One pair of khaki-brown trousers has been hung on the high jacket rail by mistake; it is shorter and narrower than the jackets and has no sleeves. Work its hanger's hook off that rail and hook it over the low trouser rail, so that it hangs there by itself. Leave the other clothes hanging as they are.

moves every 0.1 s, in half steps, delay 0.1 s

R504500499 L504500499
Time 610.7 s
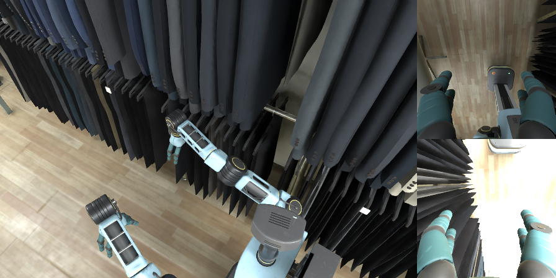C554 R463812458500600500444500417112t519434631i519566631m481566631r481434631e519778410 L418776346500600500556500583112t519566631i519434631m481434631r481566631e463757296

E502490
E508465
E515432
E521402
E524387
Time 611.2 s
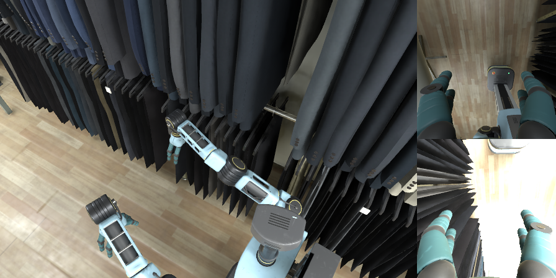C554 R463812459500600500444500417112t519434631i519566631m481566631r481434631e519778410 L418776346500600500556500583112t519566631i519434631m481434631r481566631e463757295

E523392
E518416
hold
hold
hold
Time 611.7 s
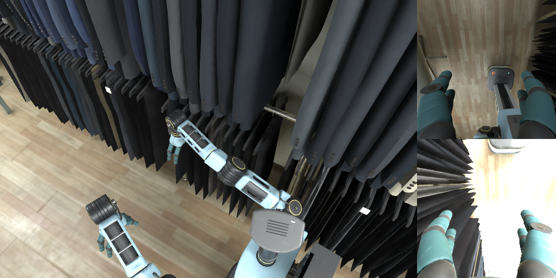C554 R463812459500600500444500417112t519434631i519566631m481566631r481434631e519778410 L418776346500600500556500583112t519566631i519434631m481434631r481566631e463757295

hold
hold
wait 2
R488494484500496506500t500509500i500491500m500491500r500509500
R472484470499490513500t500512500i500488500m500488500r500512500
R451462450500484525500t500511500i500489500m500489500r500511500
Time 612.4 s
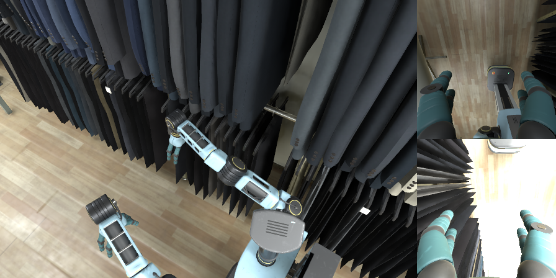C554 R461812458499600500445499417107t519439632i519562632m481562632r481438632e519778410 L418776346500600500556500583112t519566631i519434631m481434631r481566631e463757295

R437440439502480533500t500511499i500490499m500490499r500510499
R437416439503480538500t500511500i500489500m500489500r500511500
R445400446506482542500t500502500i500497500m500497500r500503500
R458386457509484543500t500510500i500484500m500484500r500516500
R468378465511486543500t500503500i500497500m500497500r500503500
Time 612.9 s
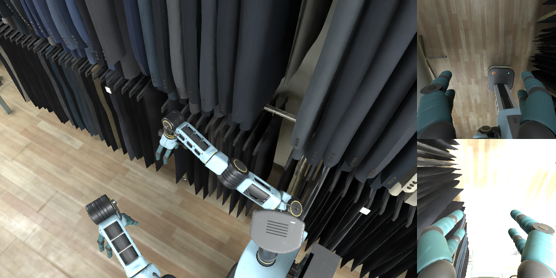C554 R448797447475597501458490410080t519453631i519548631m481548631r481452631e519772404 L418776346500600500556500583112t519566631i519434631m481434631r481566631e463757295

R478372470515488542500t500512500i500483500m500483500r500517500
R486370477514488540500t500498500i500502500m500502500r500498500
R493368481516490539500
R500368485518492539500i500507499m500507499r500493499
R510368489520494538500
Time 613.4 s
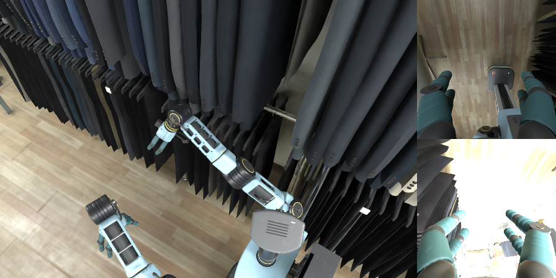C554 R443770441448585507469489406068t519457631i519541632m481541632r481459632e524763400 L418776346500600500556500583112t519566631i519434631m481434631r481566631e463757295

R516368490522496538500
R523368492523496535500
R527368493523498535500
R532370494523498535500
R536372495525500535500
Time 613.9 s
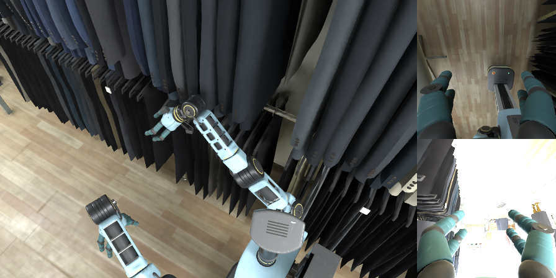C554 R446742440428567517474497403072t519456631i519544631m481544631r481456631e531756396 L418776346500600500556500583112t519566631i519434631m481434631r481566631e463757295

R542372496527502533500
R546374495527504533500
R550374494529504532500 L502498500
R551376491531504532500
R554378486532506529500
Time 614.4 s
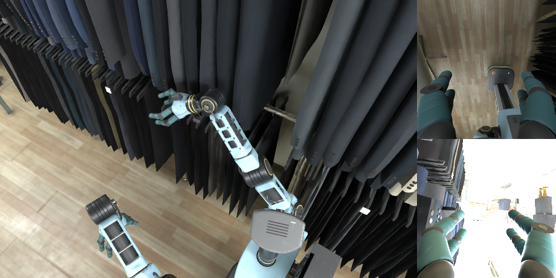C554 R454715439415545529472509404072t519456631i519544631m481544631r481456631e539750393 L418776346500600500556500583112t519566631i519434631m481434631r481566631e463757296

R554384485532506529500
R549400484529506526500
R540422486523506519500
R525452492514504513500
hold
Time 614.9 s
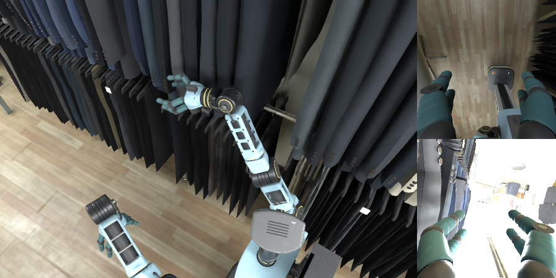C554 R464693436411522539466523409072t519456631i519544631m481544631r481456631e545746390 L418776346500600500556500583112t519566631i519434631m481434631r481566631e463757296

R504492501
hold
hold
hold
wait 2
Re487508505
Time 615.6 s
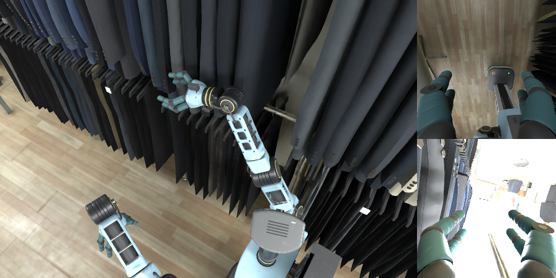C554 R464691436411520540465523409072t519456631i519544631m481544631r481456631e545746390 L418776346500600500556500583112t519566631i519434631m481434631r481566631e463757296

hold
Re479512507
R501500498502500500500
Re482510511
hold
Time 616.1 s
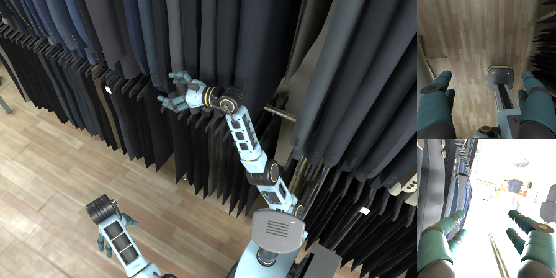C554 R464692436411520540464523410072t519456631i519544631m481544631r481456631e543747391 L418776346500600500556500583112t519566631i519434631m481434631r481566631e463757296

R504500499e485510516
Re486510518
hold
Re490508519
hold
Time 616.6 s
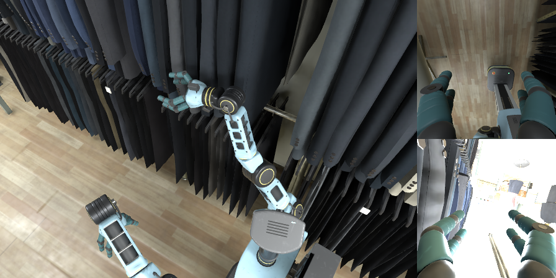C554 R465692436411520541464524410072t519456631i519544631m481544631r481456631e540749393 L418776346500600500556500583112t519566631i519434631m481434631r481566631e463757296

R511486495505502503500
R520468491510504508500
R537440485520508514500
R552416477530512519500
R561404472536516522500
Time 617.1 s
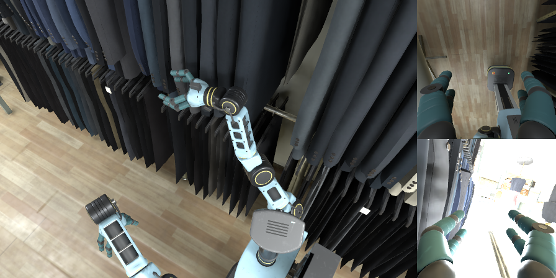C554 R467687435411515543462527412072t519456631i519544631m481544631r481456631e541749394 L418776346500600500556500583112t519566631i519434631m481434631r481566631e463757296

R568400469538520521500
R570404466538522519500
R574408465536526520500
R578412464536528520500
R582416463534530520500
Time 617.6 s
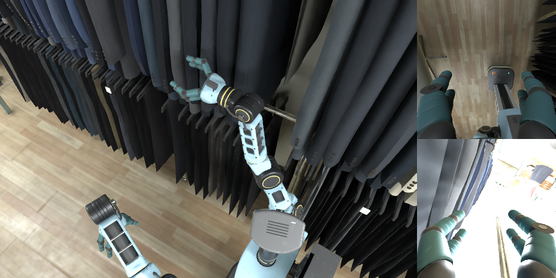C554 R480667429418490556445542427072t519456631i519544631m481544631r481456631e547745389 L418776346500600500556500583112t519566631i519434631m481434631r481566631e463757296

R587420462532532519500
R591424461532534519500e514492482
R598428461530534519500e512494483
R598434463528536520500e508496484
R599440467524536521500e508496482
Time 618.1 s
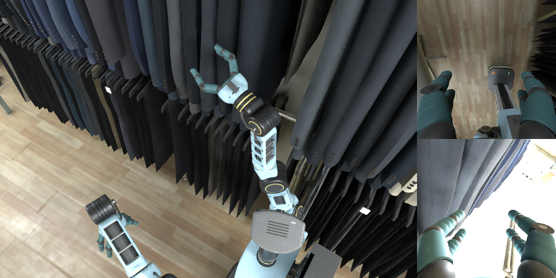C554 R498650422436465568425547453072t519456631i519544631m481544631r481456631e550743384 L418776346500600500556500583112t519566631i519434631m481434631r481566631e463757296

R604444470522538521500
R607452475518540522500
R609460483514542523500
R609470498510542522500
R608482510504542524500
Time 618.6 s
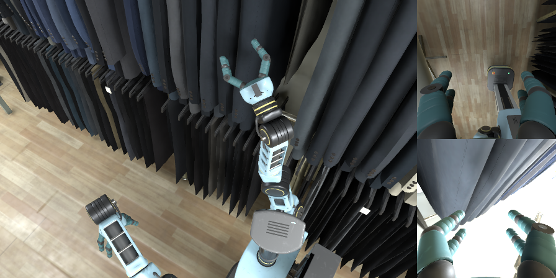C554 R520639416462447576410540483072t519456631i519544631m481544631r481456631e552743380 L418776346500600500556500583112t519566631i519434631m481434631r481566631e463757296

R604496530498542525500
R598508546492542527500
R586518557488538526500
R573526560487532524500
R557528554488524519500
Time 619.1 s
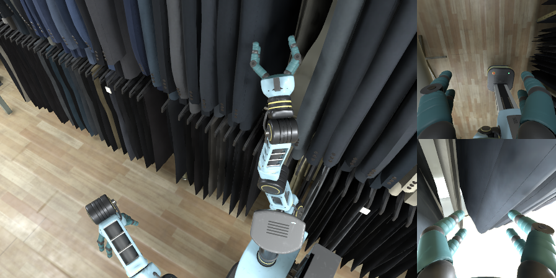C554 R541637422495444583403524510072t519456631i519544631m481544631r481456631e550743384 L418776346500600500556500583112t519566631i519434631m481434631r481566631e463758296

R542526545489518515500
R526518531
R516510515495506505500
hold
hold
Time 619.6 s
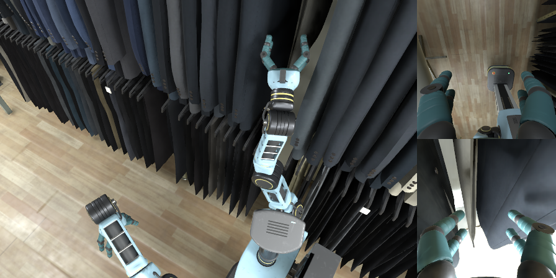C554 R550642431510450586403515521072t519456631i519544631m481544631r481456631e547745389 L418776346500600500556500583112t519566631i519434631m481434631r481566631e463757296

hold
hold
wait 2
R506498500
hold
hold
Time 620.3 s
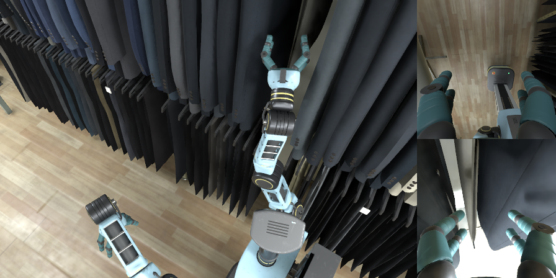C554 R550642431511450586403515521072t519456631i519544631m481544631r481456631e547745389 L418776346500600500556500583112t519566631i519434631m481434631r481566631e463757296

R504500499
hold
hold
R510506508497504503500
R517512520495508505500
R527522541490512511500
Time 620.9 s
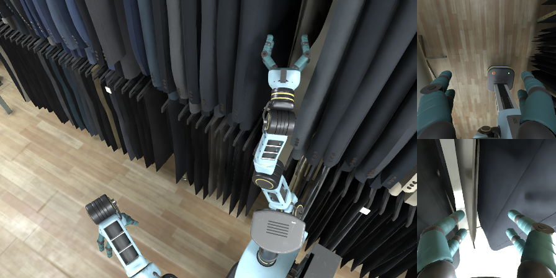C554 R550642431512451586403515522072t519456631i519544631m481544631r481456631e547745389 L418776346500600500556500583112t519566631i519434631m481434631r481566631e463757296

R532528554487516514500
R538536561485518516500
R540540562483518516500e496508542
R540544560485518516500e491512546
R541546558485518516500
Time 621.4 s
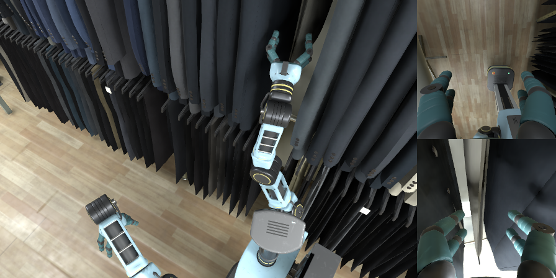C554 R557648442525460588405509531072t519456631i519544631m481544631r481456631e546746395 L418776346500600500556500583112t519566631i519434631m481434631r481566631e463757296

R541550556485518516500
R540550552485516516500t500504500i500495500m500495500r500505500
R538546546487516514500
R534540537488514511500t500504500i500495500m500495500r500505500
R526532529492510508500t500505500i500495500m500495500r500505500
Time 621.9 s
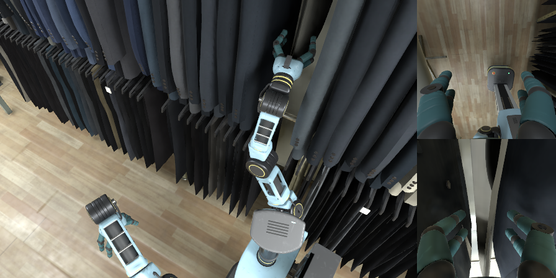C554 R565658453539472588409502541067t519458631i519541631m481541631r481459631e544750403 L418776346500600500556500583112t519566631i519434631m481434631r481566631e463757296

R519524520493508506500t500505500i500501500m500495500r500505500
R513514511t500505500i500501500
Rt500506499i500490499m500490499r500510499
Rt500501500i500496500m500499500r500501500
Rt500505499i500491499m500492499r500508499
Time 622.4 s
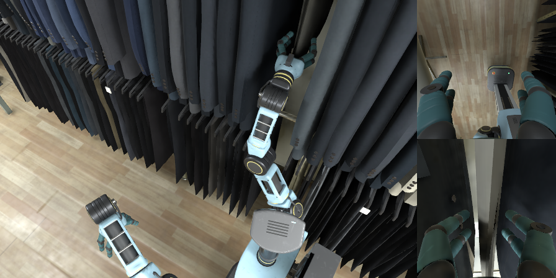C554 R568663458545478587411500546057t519465631i519538631m481535631r481465631e543752407 L418776346500600500556500583112t519566631i519434631m481434631r481566631e463757296

Rt500508499i500491499m500490499r500510499
Rt500509499i500490499m500488499r500512499
Rt500509499i500489499m500488498r500512498
Rt500509499i500489498m500488498r500512498
Rt500509499i500489498m500487497r500513497
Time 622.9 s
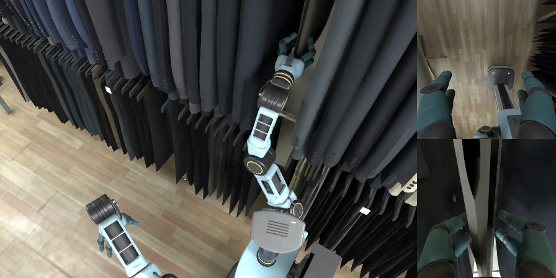C554 R568663458545478587411501546034t519475630i519525630m481524630r481476630e543751407 L418776346500600500556500583112t519566631i519434631m481434631r481566631e463757296

Rt500509498i500489497m500485496r500514496
Ri500488497m500484496r500515496
Rt500509497i500487496m500483494r500515495
Rt500509497i500486495m500483494r500516494
Rt500510497i500485495m500482493r500518494
Rt500511497i500484495m500481493r500519493
Rt500511496i500483494m500479492r500520492
R502498500
R501492498502500500500t500513496i500481493m500477491r500522491
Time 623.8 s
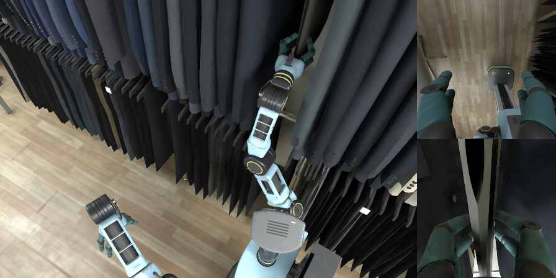C554 R568663458545478587411501546026t519479630i519521630m481521630r481479630e543751407 L418776346500600500556500583112t519566631i519434631m481434631r481566631e463757296

R500484494504500499500t500513495i500480492m500476490r500523490
R500474490506500499500t500514495i500478491m500475489r500524490
R498470482506500499500t500515495i500477491m500474489r500525489
R494472475t500515494i500476490m500473487r500526488
R488476468t500516494i500475489m500471486r500527487
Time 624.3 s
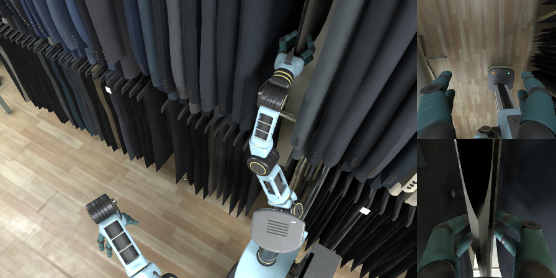C554 R568660457545476586411500546025t519480629i519521629m481521630r481480630e545749405 L418776346500600500556500583112t519566631i519434631m481434631r481566631e463757296

R483482465t500517494i500474489m500470486r500528487
R483488463
R481492464
R483494463
R483494463r500529486
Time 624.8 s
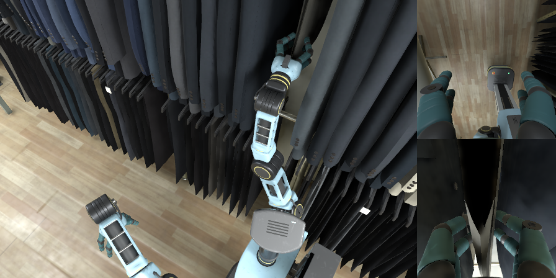C554 R564658450545476586411500546025t519480629i519520629m481521630r481480630e548746399 L418776346500600500556500583112t519566631i519434631m481434631r481566631e463757296

R483494465
R486496470
R491496480505500497500
hold
hold
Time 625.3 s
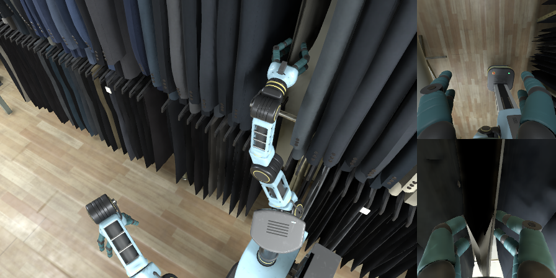C554 R561658444545477586411500546024t519480629i519520629m481521631r481480630e547746395 L418776346500600500556500583112t519566631i519434631m481434631r481566631e463757296

R501494498
R501494498507500496500
hold
hold
hold
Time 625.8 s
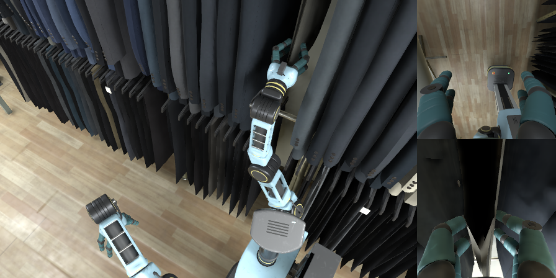C554 R560658444545475586411500546024t519480629i519520629m481520631r481480630e545747396 L418776346500600500556500583112t519566631i519434631m481434631r481566631e463757296

hold
hold
hold
R501492496t500516494i500475489m500470484r500530484
R500490494
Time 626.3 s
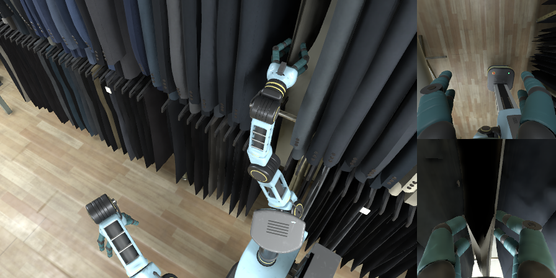C554 R560658444545475586411500546024t519480629i519520629m481520631r481480630e545747397 L418776346500600500556500583112t519566631i519434631m481434631r481566631e463757296

hold
hold
hold
hold
R505490503505500497500
R510484506
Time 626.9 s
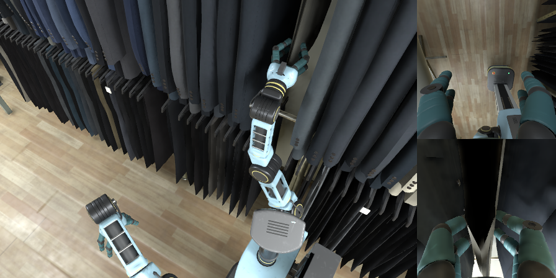C554 R560657444545475586411500546024t519480629i519520629m481520631r481480630e546747396 L418776346500600500556500583112t519566631i519434631m481434631r481566631e463757296

R513478509507500496500
R511476510509500494500
R505480503511500493500
R498486499511500493500
R492492492511498493500t499515495i501475490
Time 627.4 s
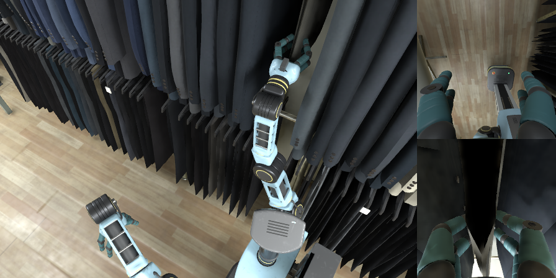C554 R562655446545473585412501547024t519480629i519520629m481520631r481480630e549745395 L418775346500600500556500583112t519566631i519434631m481434631r481566631e463757296

R490496486513500493500
R492500484
R494502485511500495500
hold
R501498496
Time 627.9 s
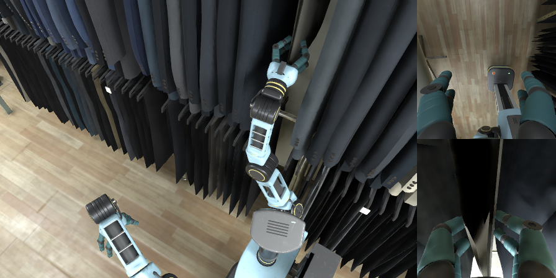C554 R560655444544468584411501546025t518480629i519520629m481521631r481480630e543749398 L418776346500600500556500583112t519566631i519434631m481434631r481566631e463757296

hold
Ri501476491m501469483
hold
hold
R494504491503502497500
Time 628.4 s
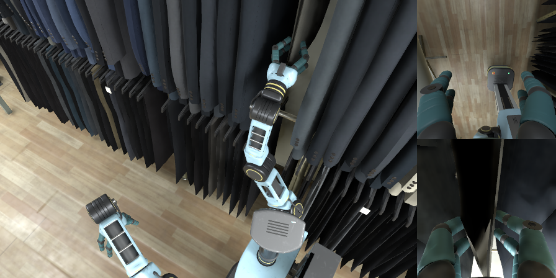C554 R560656443543467584411501546025t518480629i519520629m481520631r481480630e541750399 L418776346500600500556500583112t519566631i519434631m481434631r481566631e463757296

R484514483503504497500
R471530474502506500500e462526514
R458544465502508500500e449538517
R448562455502510501500e433556519
R441580447502512500500e420570520
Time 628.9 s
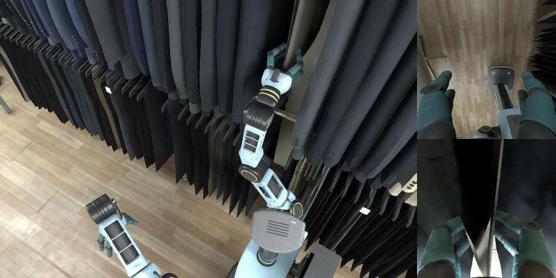C554 R556660440546468583413501549025t518480629i519520629m481521631r481480630e536754400 L418776346500600500556500583112t519566631i519434631m481434631r481566631e463758296

R441594445502514500500e418582520
R443602444502516500500e422590519
R450610449502516500500e431596521
R456614455502518500500e439600521
R460620465502518500500t500515496m500469482r500530483e451604527
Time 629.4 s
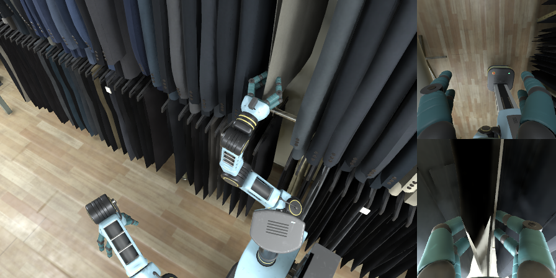C554 R543680429554469579417501556025t518480629i519520629m481521631r481480630e520770404 L418776346500600500556500583112t519566631i519434631m481434631r481566631e463757296

R461622475502520500500e463606532
R462624481502518500500e473606533
R463624484504518499500
R465624482504518499500
R466624478504518499500i500477492
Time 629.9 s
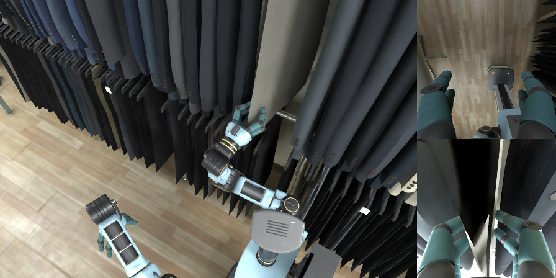C554 R535706423563470572425500566025t519479629i519520629m481520630r481480630e512793409 L418776346500600500556500583112t519566631i519434631m481434631r481566631e463758296

R468624473503514497500
R472624470503512497500e507604513
R476624469
R481626472503504497500e513612486
R487628474503498497500
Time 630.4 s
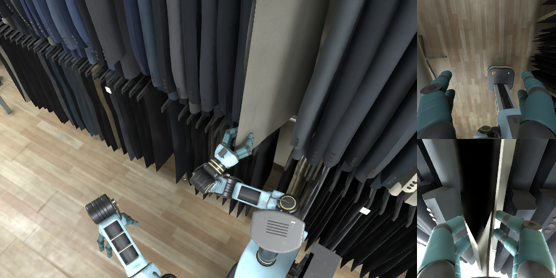C554 R528732418569469565431500573025t519480629i519520629m481520630r481480630e512815412 L418776346500600500556500583112t519566631i519434631m481434631r481566631e463757296

R494626477503494497500e527622467
R503614481503490497500e534614465
R511598485503490497500
R512576489501492498500
R513556493502494500500
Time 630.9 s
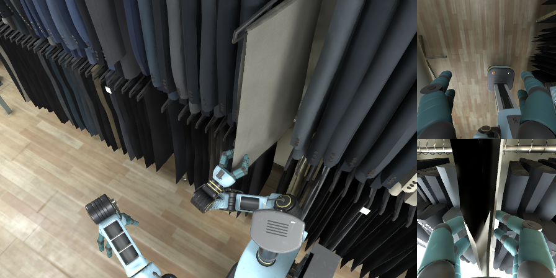C554 R526758414565467568428500569025t519480629i519520629m481520630r481480630e518840406 L418776346500600500556500583112t519566631i519434631m481434631r481566631e463757296

R507532496
hold
hold
R504498499503500497500
R504496499
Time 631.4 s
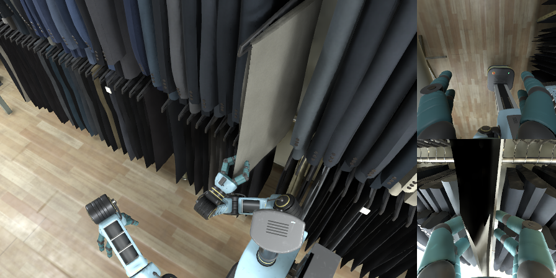C554 R527765413564468570426500567025t519480629i519520629m481520630r481480630e521846405 L418776346500600500556500583112t519566631i519434631m481434631r481566631e463757296

hold
R502498500 L504500499
R502502500 L504506499e499508502
R502510500e498512500 L503512497e499514502
R504518499r500531482e498520500 L503520497e499524504
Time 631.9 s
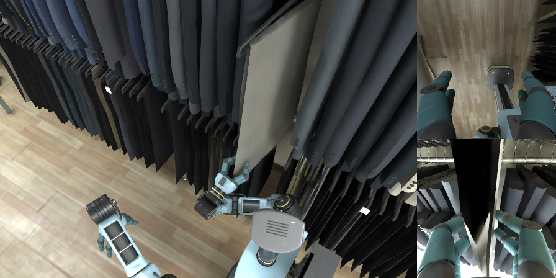C554 R527765413563468570426500567025t519480629i519520629m481520630r481480630e521846405 L418776346500600500556500583112t519566631i519434631m481434631r481566631e463757296

R504528499e498528500 L501528498e499532504
R504536499503500495500e500538502 L502536500e499540504
R502544500e500544502 L502546500e499548502
R502550500e501552504 L504554499e498552500
R502558500e503558503 L504560499e497556497
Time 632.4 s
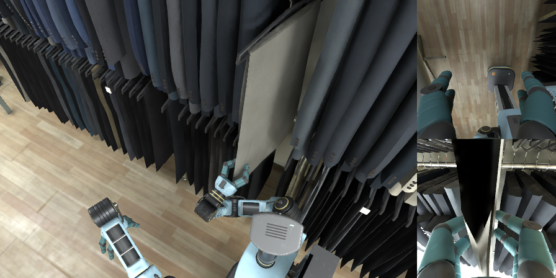C554 R527772413563468570426500567025t519480629i519520629m481520630r481480630e521853405 L418782346500600500556500583112t519566631i519434631m481434631r481566631e463764296

R504562499e505560503 L503564497e497558495
R504564499e505562503 L504564499e497558495
R504558499e503558503 L504558499e498558500
R502556500e500556502 L504556499e499558502
R502552500e499554502 L502554500e499558504
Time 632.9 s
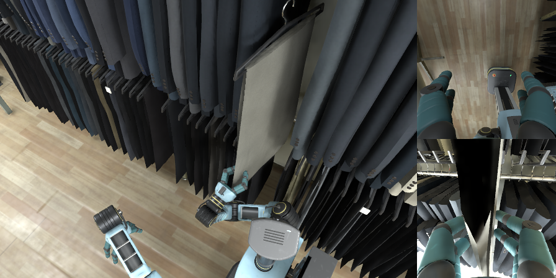C554 R527785413563468571426501567025t519480629i519520629m481520630r481480630e522865405 L418796346500600500556500583112t519566631i519434631m481434631r481566631e462776294

R502552500e500554502 L502554500e499558504
R502552500e500554502 L501554498e499556502
R504554499e500554502 L503556497e498556500
R504552499e500554502 L504554499e499558504
R504554499t500514496i500478492m500468481e500554502 L504554499e499558504
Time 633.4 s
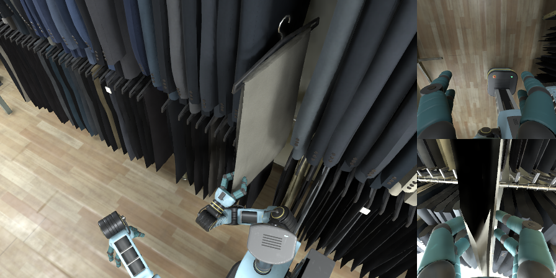C554 R527797413563468570426501567025t519480629i519520629m481520630r481480630e522877405 L418807346500600500556500583112t519566631i519434631m481434631r481566631e462787294

R502554500e500556502 L502556500e499558504
R502554500e500554502 L502554500e499558504
R502554500e501556504 L502556500e499558502
R502552500e501554504 L502554500e499558502
R502552500e500554502 L504552499e499556502
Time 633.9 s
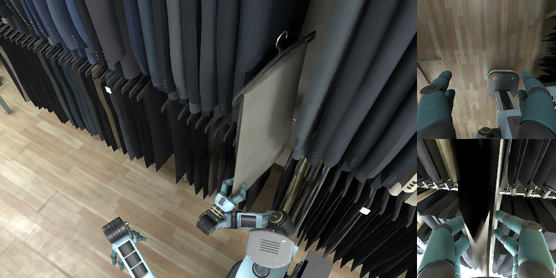C554 R527808413563468570426501567025t519479629i519520629m481520630r481480630e522889405 L418819346500600500556500583112t519566631i519434631m481434631r481566631e462799294

R502554500e500554502 L503554497e498556500
R504552499e500554502 L503554497e499556502
R504556499e501556504 L502556500e499558502
R504552501e500554502 L502554500e499558504
R502554501e500556502 L502556500e499558502
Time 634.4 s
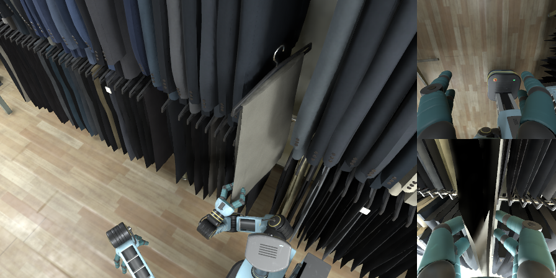C554 R527820413563468570426501567025t519479629i519520629m481520630r481480630e522900405 L418831346500600500556500583112t519566631i519434631m481434631r481566631e462811294

R502552500e499554502 L502552500e499558504
R502554500e500554502 L502554500e499556502
R502550500e499552502 L502552500e499554504
R502552500e500552502 L502554500e499554502
R502552500e500552502 L503552497e499554502
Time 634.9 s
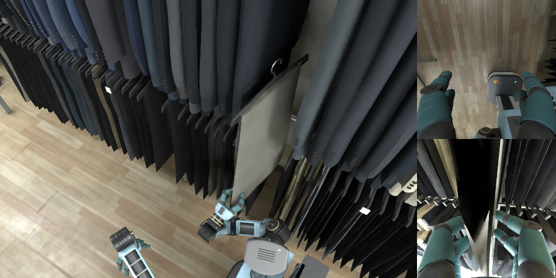C554 R527832413563468571426501567025t519479629i519520629m481520630r481480630e522912405 L418842346500600500556500583112t519566631i519434631m481434631r481566631e462822294

R502552500e500554502 L503552497e499556502
R502554500i501478493r500532481e501556504 L502554500e499558502
R502552500e500554502 L502554500e499558504
R502554500e500554502 L502554500e499558504
R504554499e500556502 L502556500e499556502
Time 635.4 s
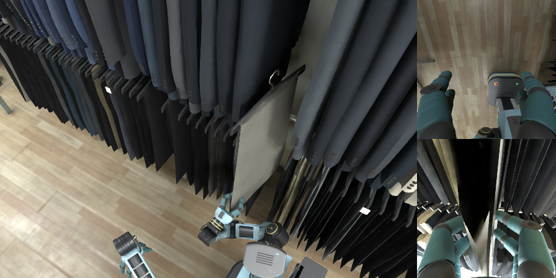C554 R527843413563468570426501567025t519479629i519520629m481520630r481480630e522923405 L418854346500600500556500583112t519566631i519434631m481434631r481566631e462834294

R504552499e500554502 L502554500e499556502
R502554500e501554504 L502554500e498556500
R502552501e501552504 L502554500e498556500
R502552500e500552502 L502554500e499554502
R502548500e499550502 L502550500e501554504
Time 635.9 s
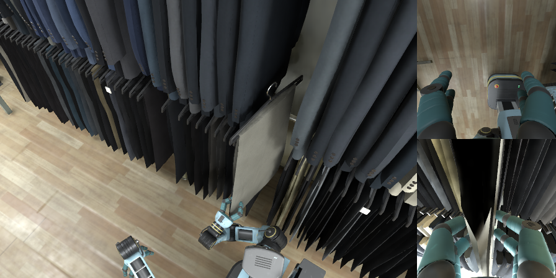C554 R527855413563468570426501567025t519479629i519520629m481520630r481480630e522935405 L418865346500600500556500583112t519566631i519434631m481434631r481566631e462845294

R502542500e494546501 L502542500e502554510
R502534500e494538501 L501534498e501550514
R502526501e496530501 L502526500e500538510
R502516500e499520502 L502518500e500524506
R504508499e500512502 Le499512502
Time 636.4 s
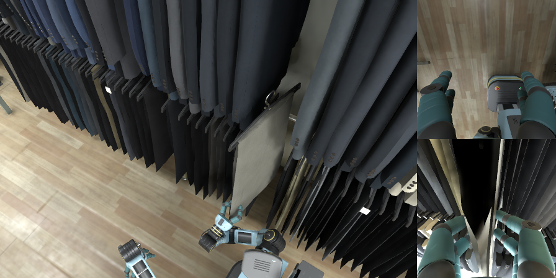C554 R527864413563468570426501567025t519479629i519520629m481520630r481480630e521944405 L418874346500600500556500583112t519566631i519434631m481434631r481566631e463856296

Re504508501
L501502498
hold
hold
L502500500
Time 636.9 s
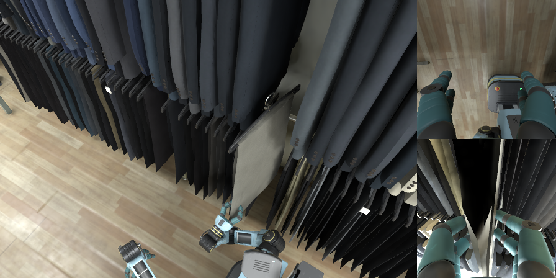C554 R527865413563468570426501567025t519479629i519520629m481520630r481480630e521946405 L418875346500600500556500583112t519566631i519434631m481434631r481566631e463857296

hold
R500504502
R502516508503502497500e514522490
R503534514505504497500e528540489
R505554519507506494500e547560480
R508574525507506494500e563572480
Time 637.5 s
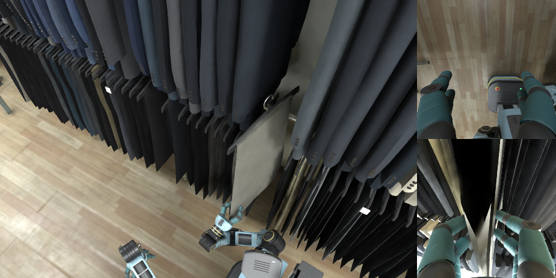C554 R527868414564467569427500568025t519479629i519520629m481520630r481480630e523949404 L418875346500600500556500583112t519566631i519434631m481434631r481566631e463857296

R511594528505506495500e580584466
R515610525505504495500e594586448
R515620519e604580437
R517622512503500495500e607570434
R519624503503496495500e611556425
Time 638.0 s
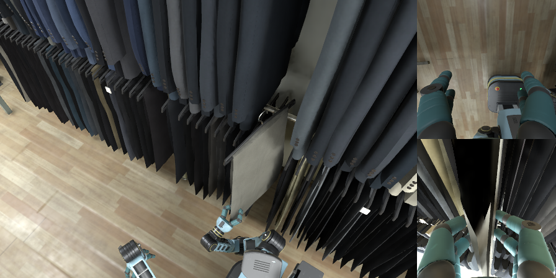C554 R530890419565464567429501570025t519479629i519520630m481520630r481480630e539966396 L418875346500600500556500583112t519566631i519434631m481434631r481566631e463857296

R521622495503492495500e614546410
R521622486503486495500e618530403
R520622481503482497500e617518409
R521620476503478497500e617506425
R523618478501476498500e615496440
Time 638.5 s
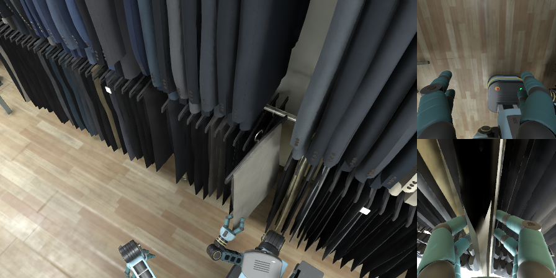C554 R533916418559462572423501564025t519479629i519520630m481520630r481480630e564975377 L418875346500600500556500583112t519566631i519434631m481434631r481566631e463857296

R529612483500474498500e612488452
R536604497498476500500e605484476
R546588517497480503500e595484501
R551568541495486503500e581486521
R554546561493492504500e567488531
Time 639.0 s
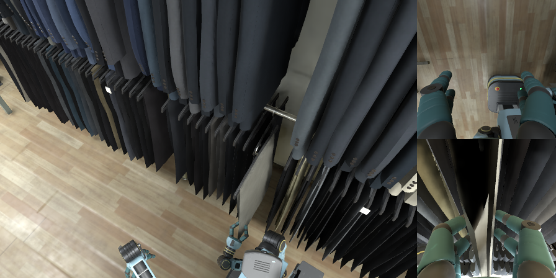C554 R540938417546464581413502550025t519479629i519520630m481520630r481480630e587974369 L418875346500600500556500583112t519566631i519434631m481434631r481566631e463857296

R556526575495498503500e554488534
R558510582495504503500e545488530
R560496582497508503500e532488506
R560488576499510502500e524490496
R555484563500510502500e518492498
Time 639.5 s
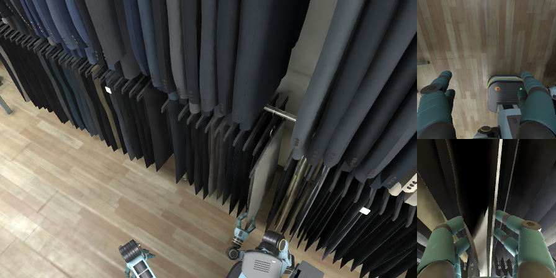C554 R551943433547470583413502550025t519479629i519520630m481520630r481480630e599971374 L418875346500600500556500583112t519566631i519434631m481434631r481566631e463857296

R545484547502510500500e512494505
R530486530e508496508
Rt500514496i501479492m501468480r501532480e504498507
R508492506
hold
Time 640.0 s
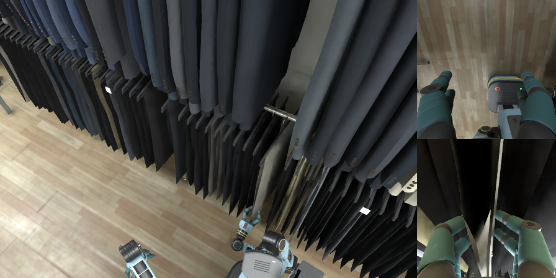C554 R559942441551472581416502554025t519479629i519520630m481520630r481480630e602970373 L418875346500600500556500583112t519566631i519434631m481434631r481566631e463858296

hold
hold
R500496498506502499500
hold
R503498503
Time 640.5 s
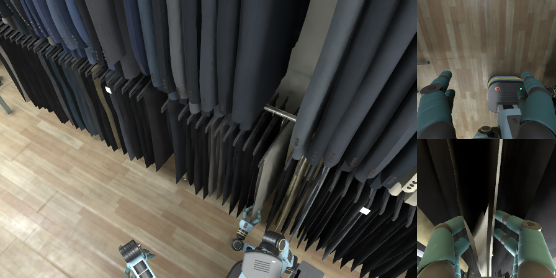C554 R559941441552472581416501554025t519479629i519520629m481520630r481480630e602970373 L418875346500600500556500583112t519566631i519434631m481434631r481566631e463858296

R507498513
R513498526504500499500
R515500535
R516500539
R520500538504502499500
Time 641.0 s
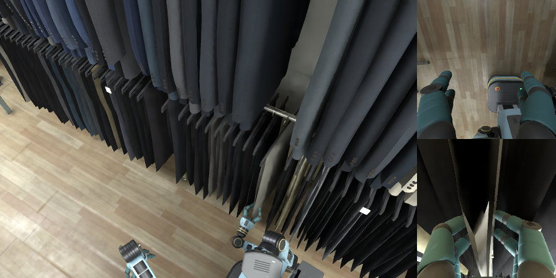C554 R561942445552472580416500555025t519479629i519520629m481520630r481480630e603970375 L418875346500600500556500583112t519566631i519434631m481434631r481566631e463858296

R521498536i501479493m501468481r501532481
R523498535504500499500
R523498533
R524500531
R521504526
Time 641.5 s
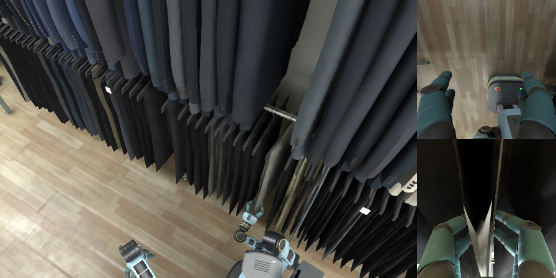C554 R565942453553472580416500555025t519479629i519520630m481520630r481480630e605969378 L418875346500600500556500583112t519566631i519434631m481434631r481566631e463858296

R515512519
R506518509502500500500
R500522500
R497520495500500500500
R494514493500500500500
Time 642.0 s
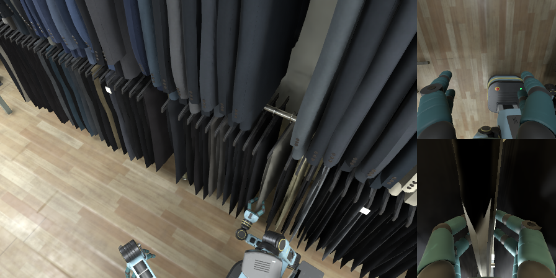C554 R567946456553473580416499555025t519479629i519520630m481520630r481480630e606968378 L418875346500600500556500583112t519566631i519434631m481434631r481566631e463858296

R494508493
Ri501478493m501468481r501532481
Ri501478493m501468481r501532481
Ri501478493m501468481r501532481
R502496500i501478492m501468481r501532481
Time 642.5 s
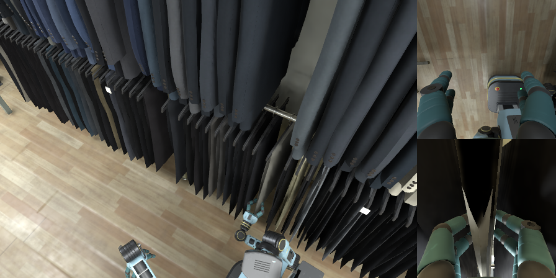C554 R566948455553475581416499555025t519479630i519520630m481520630r481480630e605969377 L418875346500600500556500583112t519566631i519434631m481434631r481566631e463858296

R502496500501500498500
hold
Rt499514496i501478492m501468481r501532481
R500498500502500500500i501478492m501468481r501532481
Ri501478492m501468481r501532481
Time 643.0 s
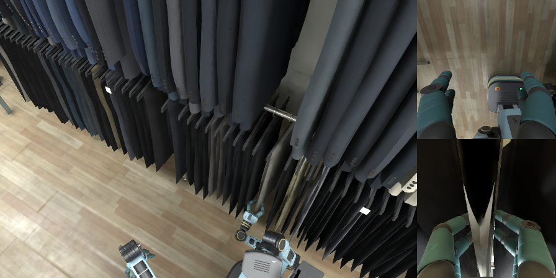C554 R566948455553475581416500555025t519479630i519520630m481520630r481480630e605969377 L418875346500600500556500583112t519566631i519434631m481434631r481566631e463858296

Ri501478492m501468481r501532481
Ri501478492m501468481r501532481
R502496500i501478492m501468481r501532481
Rt500514496i501478492m501468481r501532481
hold
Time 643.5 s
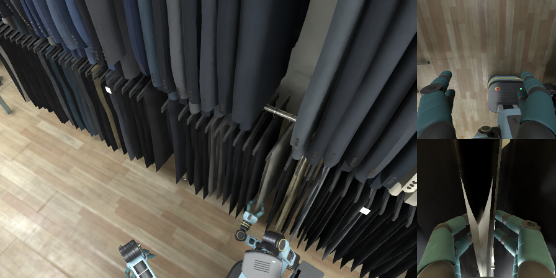C554 R566948455553475581416499555025t518479630i519520630m481520630r481480630e605969377 L418875346500600500556500583112t519566631i519434631m481434631r481566631e463858296

hold
R500498498500500500500t500510497i501483494m501475487r501525487
Rt500504500i500494499m500491497r500509497
Rt500499500i500501500m500501500r500499500
Rt500497500i500503500m500503500r500497500
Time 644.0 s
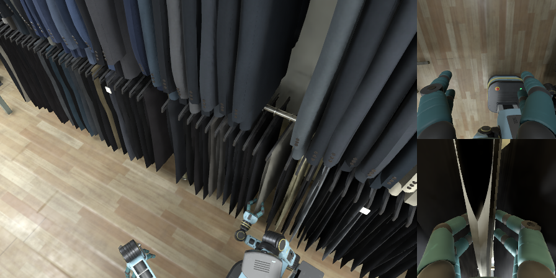C554 R566948455553476581416499555027t518478630i519521630m481521630r481479630e605969377 L418875346500600500556500583112t519566631i519434631m481434631r481566631e463858296

Rt500495500i500504500m500504500r500496500
Rt500492500i500508500m500507500r500493500
Rt500492501i500509501m500508501r500492501
Rt500495501i500506501m500506501r500495501
Rt500499501
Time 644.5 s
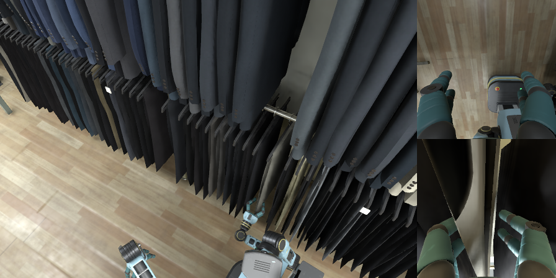C554 R566948455553475581416499555045t518469631i519530631m481529631r481470630e605969377 L418875346500600500556500583112t519566631i519434631m481434631r481566631e463858296

R495502489e499500502
R488504476e496500499
R475506457
R464508439
R453512421
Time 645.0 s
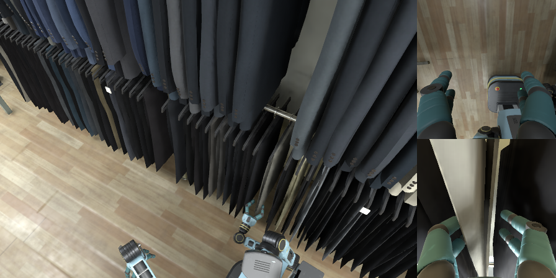C554 R564948450553475581416500555046t518469631i519531631m481531631r481469631e605969376 L418875346500600500556500583112t519566631i519434631m481434631r481566631e463857296

R447514410
R446514408
R449512412t500497500i500503500m500503500r500497500
R457510426
R467508442
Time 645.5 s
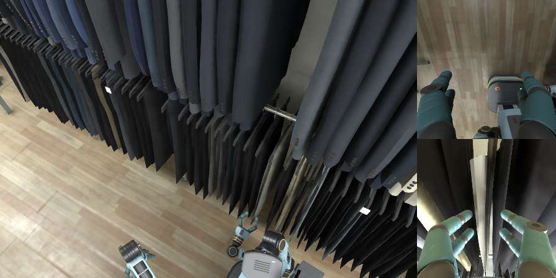C554 R553951432553476581416500555048t518468631i519532631m481532631r481468631e598971370 L418875346500600500556500583112t519566631i519434631m481434631r481566631e463857296

R479504464i500501500
hold
hold
hold
hold
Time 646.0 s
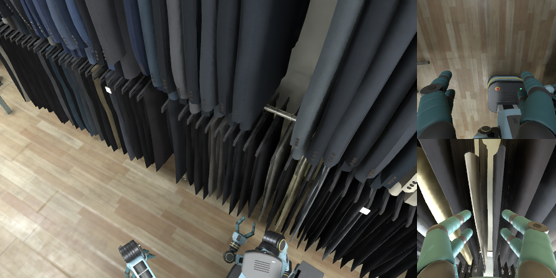C554 R549952426553475581416499555051t518466631i519534631m481534631r481466631e595971367 L418875346500600500556500583112t519566631i519434631m481434631r481566631e463857296

hold
hold
R500504502
hold
hold
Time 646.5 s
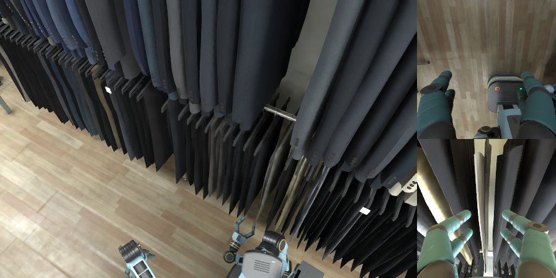C554 R549952427553475581416499555051t518466631i519534631m481534631r481466631e595971367 L418875346500600500556500583112t519566631i519434631m481434631r481566631e463857296

hold
hold
hold
hold
hold
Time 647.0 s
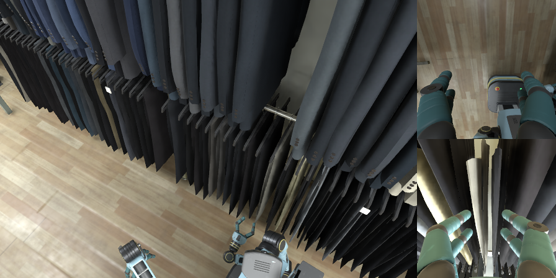C554 R549953427553475581416499555051t518466631i519534631m481534631r481466631e594971367 L418875346500600500556500583112t519566631i519434631m481434631r481566631e463857296

hold
hold
hold
hold
hold
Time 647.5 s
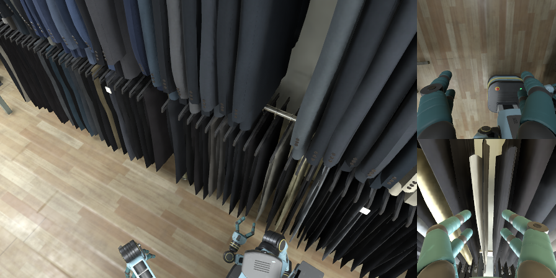C554 R549953427553475581416499555051t518466631i519534631m481534631r481466631e595971367 L418875346500600500556500583112t519566631i519434631m481434631r481566631e463857296

hold
hold
hold
hold
hold
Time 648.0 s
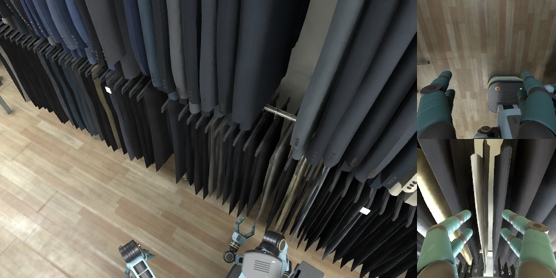C554 R549953427553475581416499555051t518466631i519534631m481534631r481466631e595971367 L418875346500600500556500583112t519566631i519434631m481434631r481566631e463857296

done
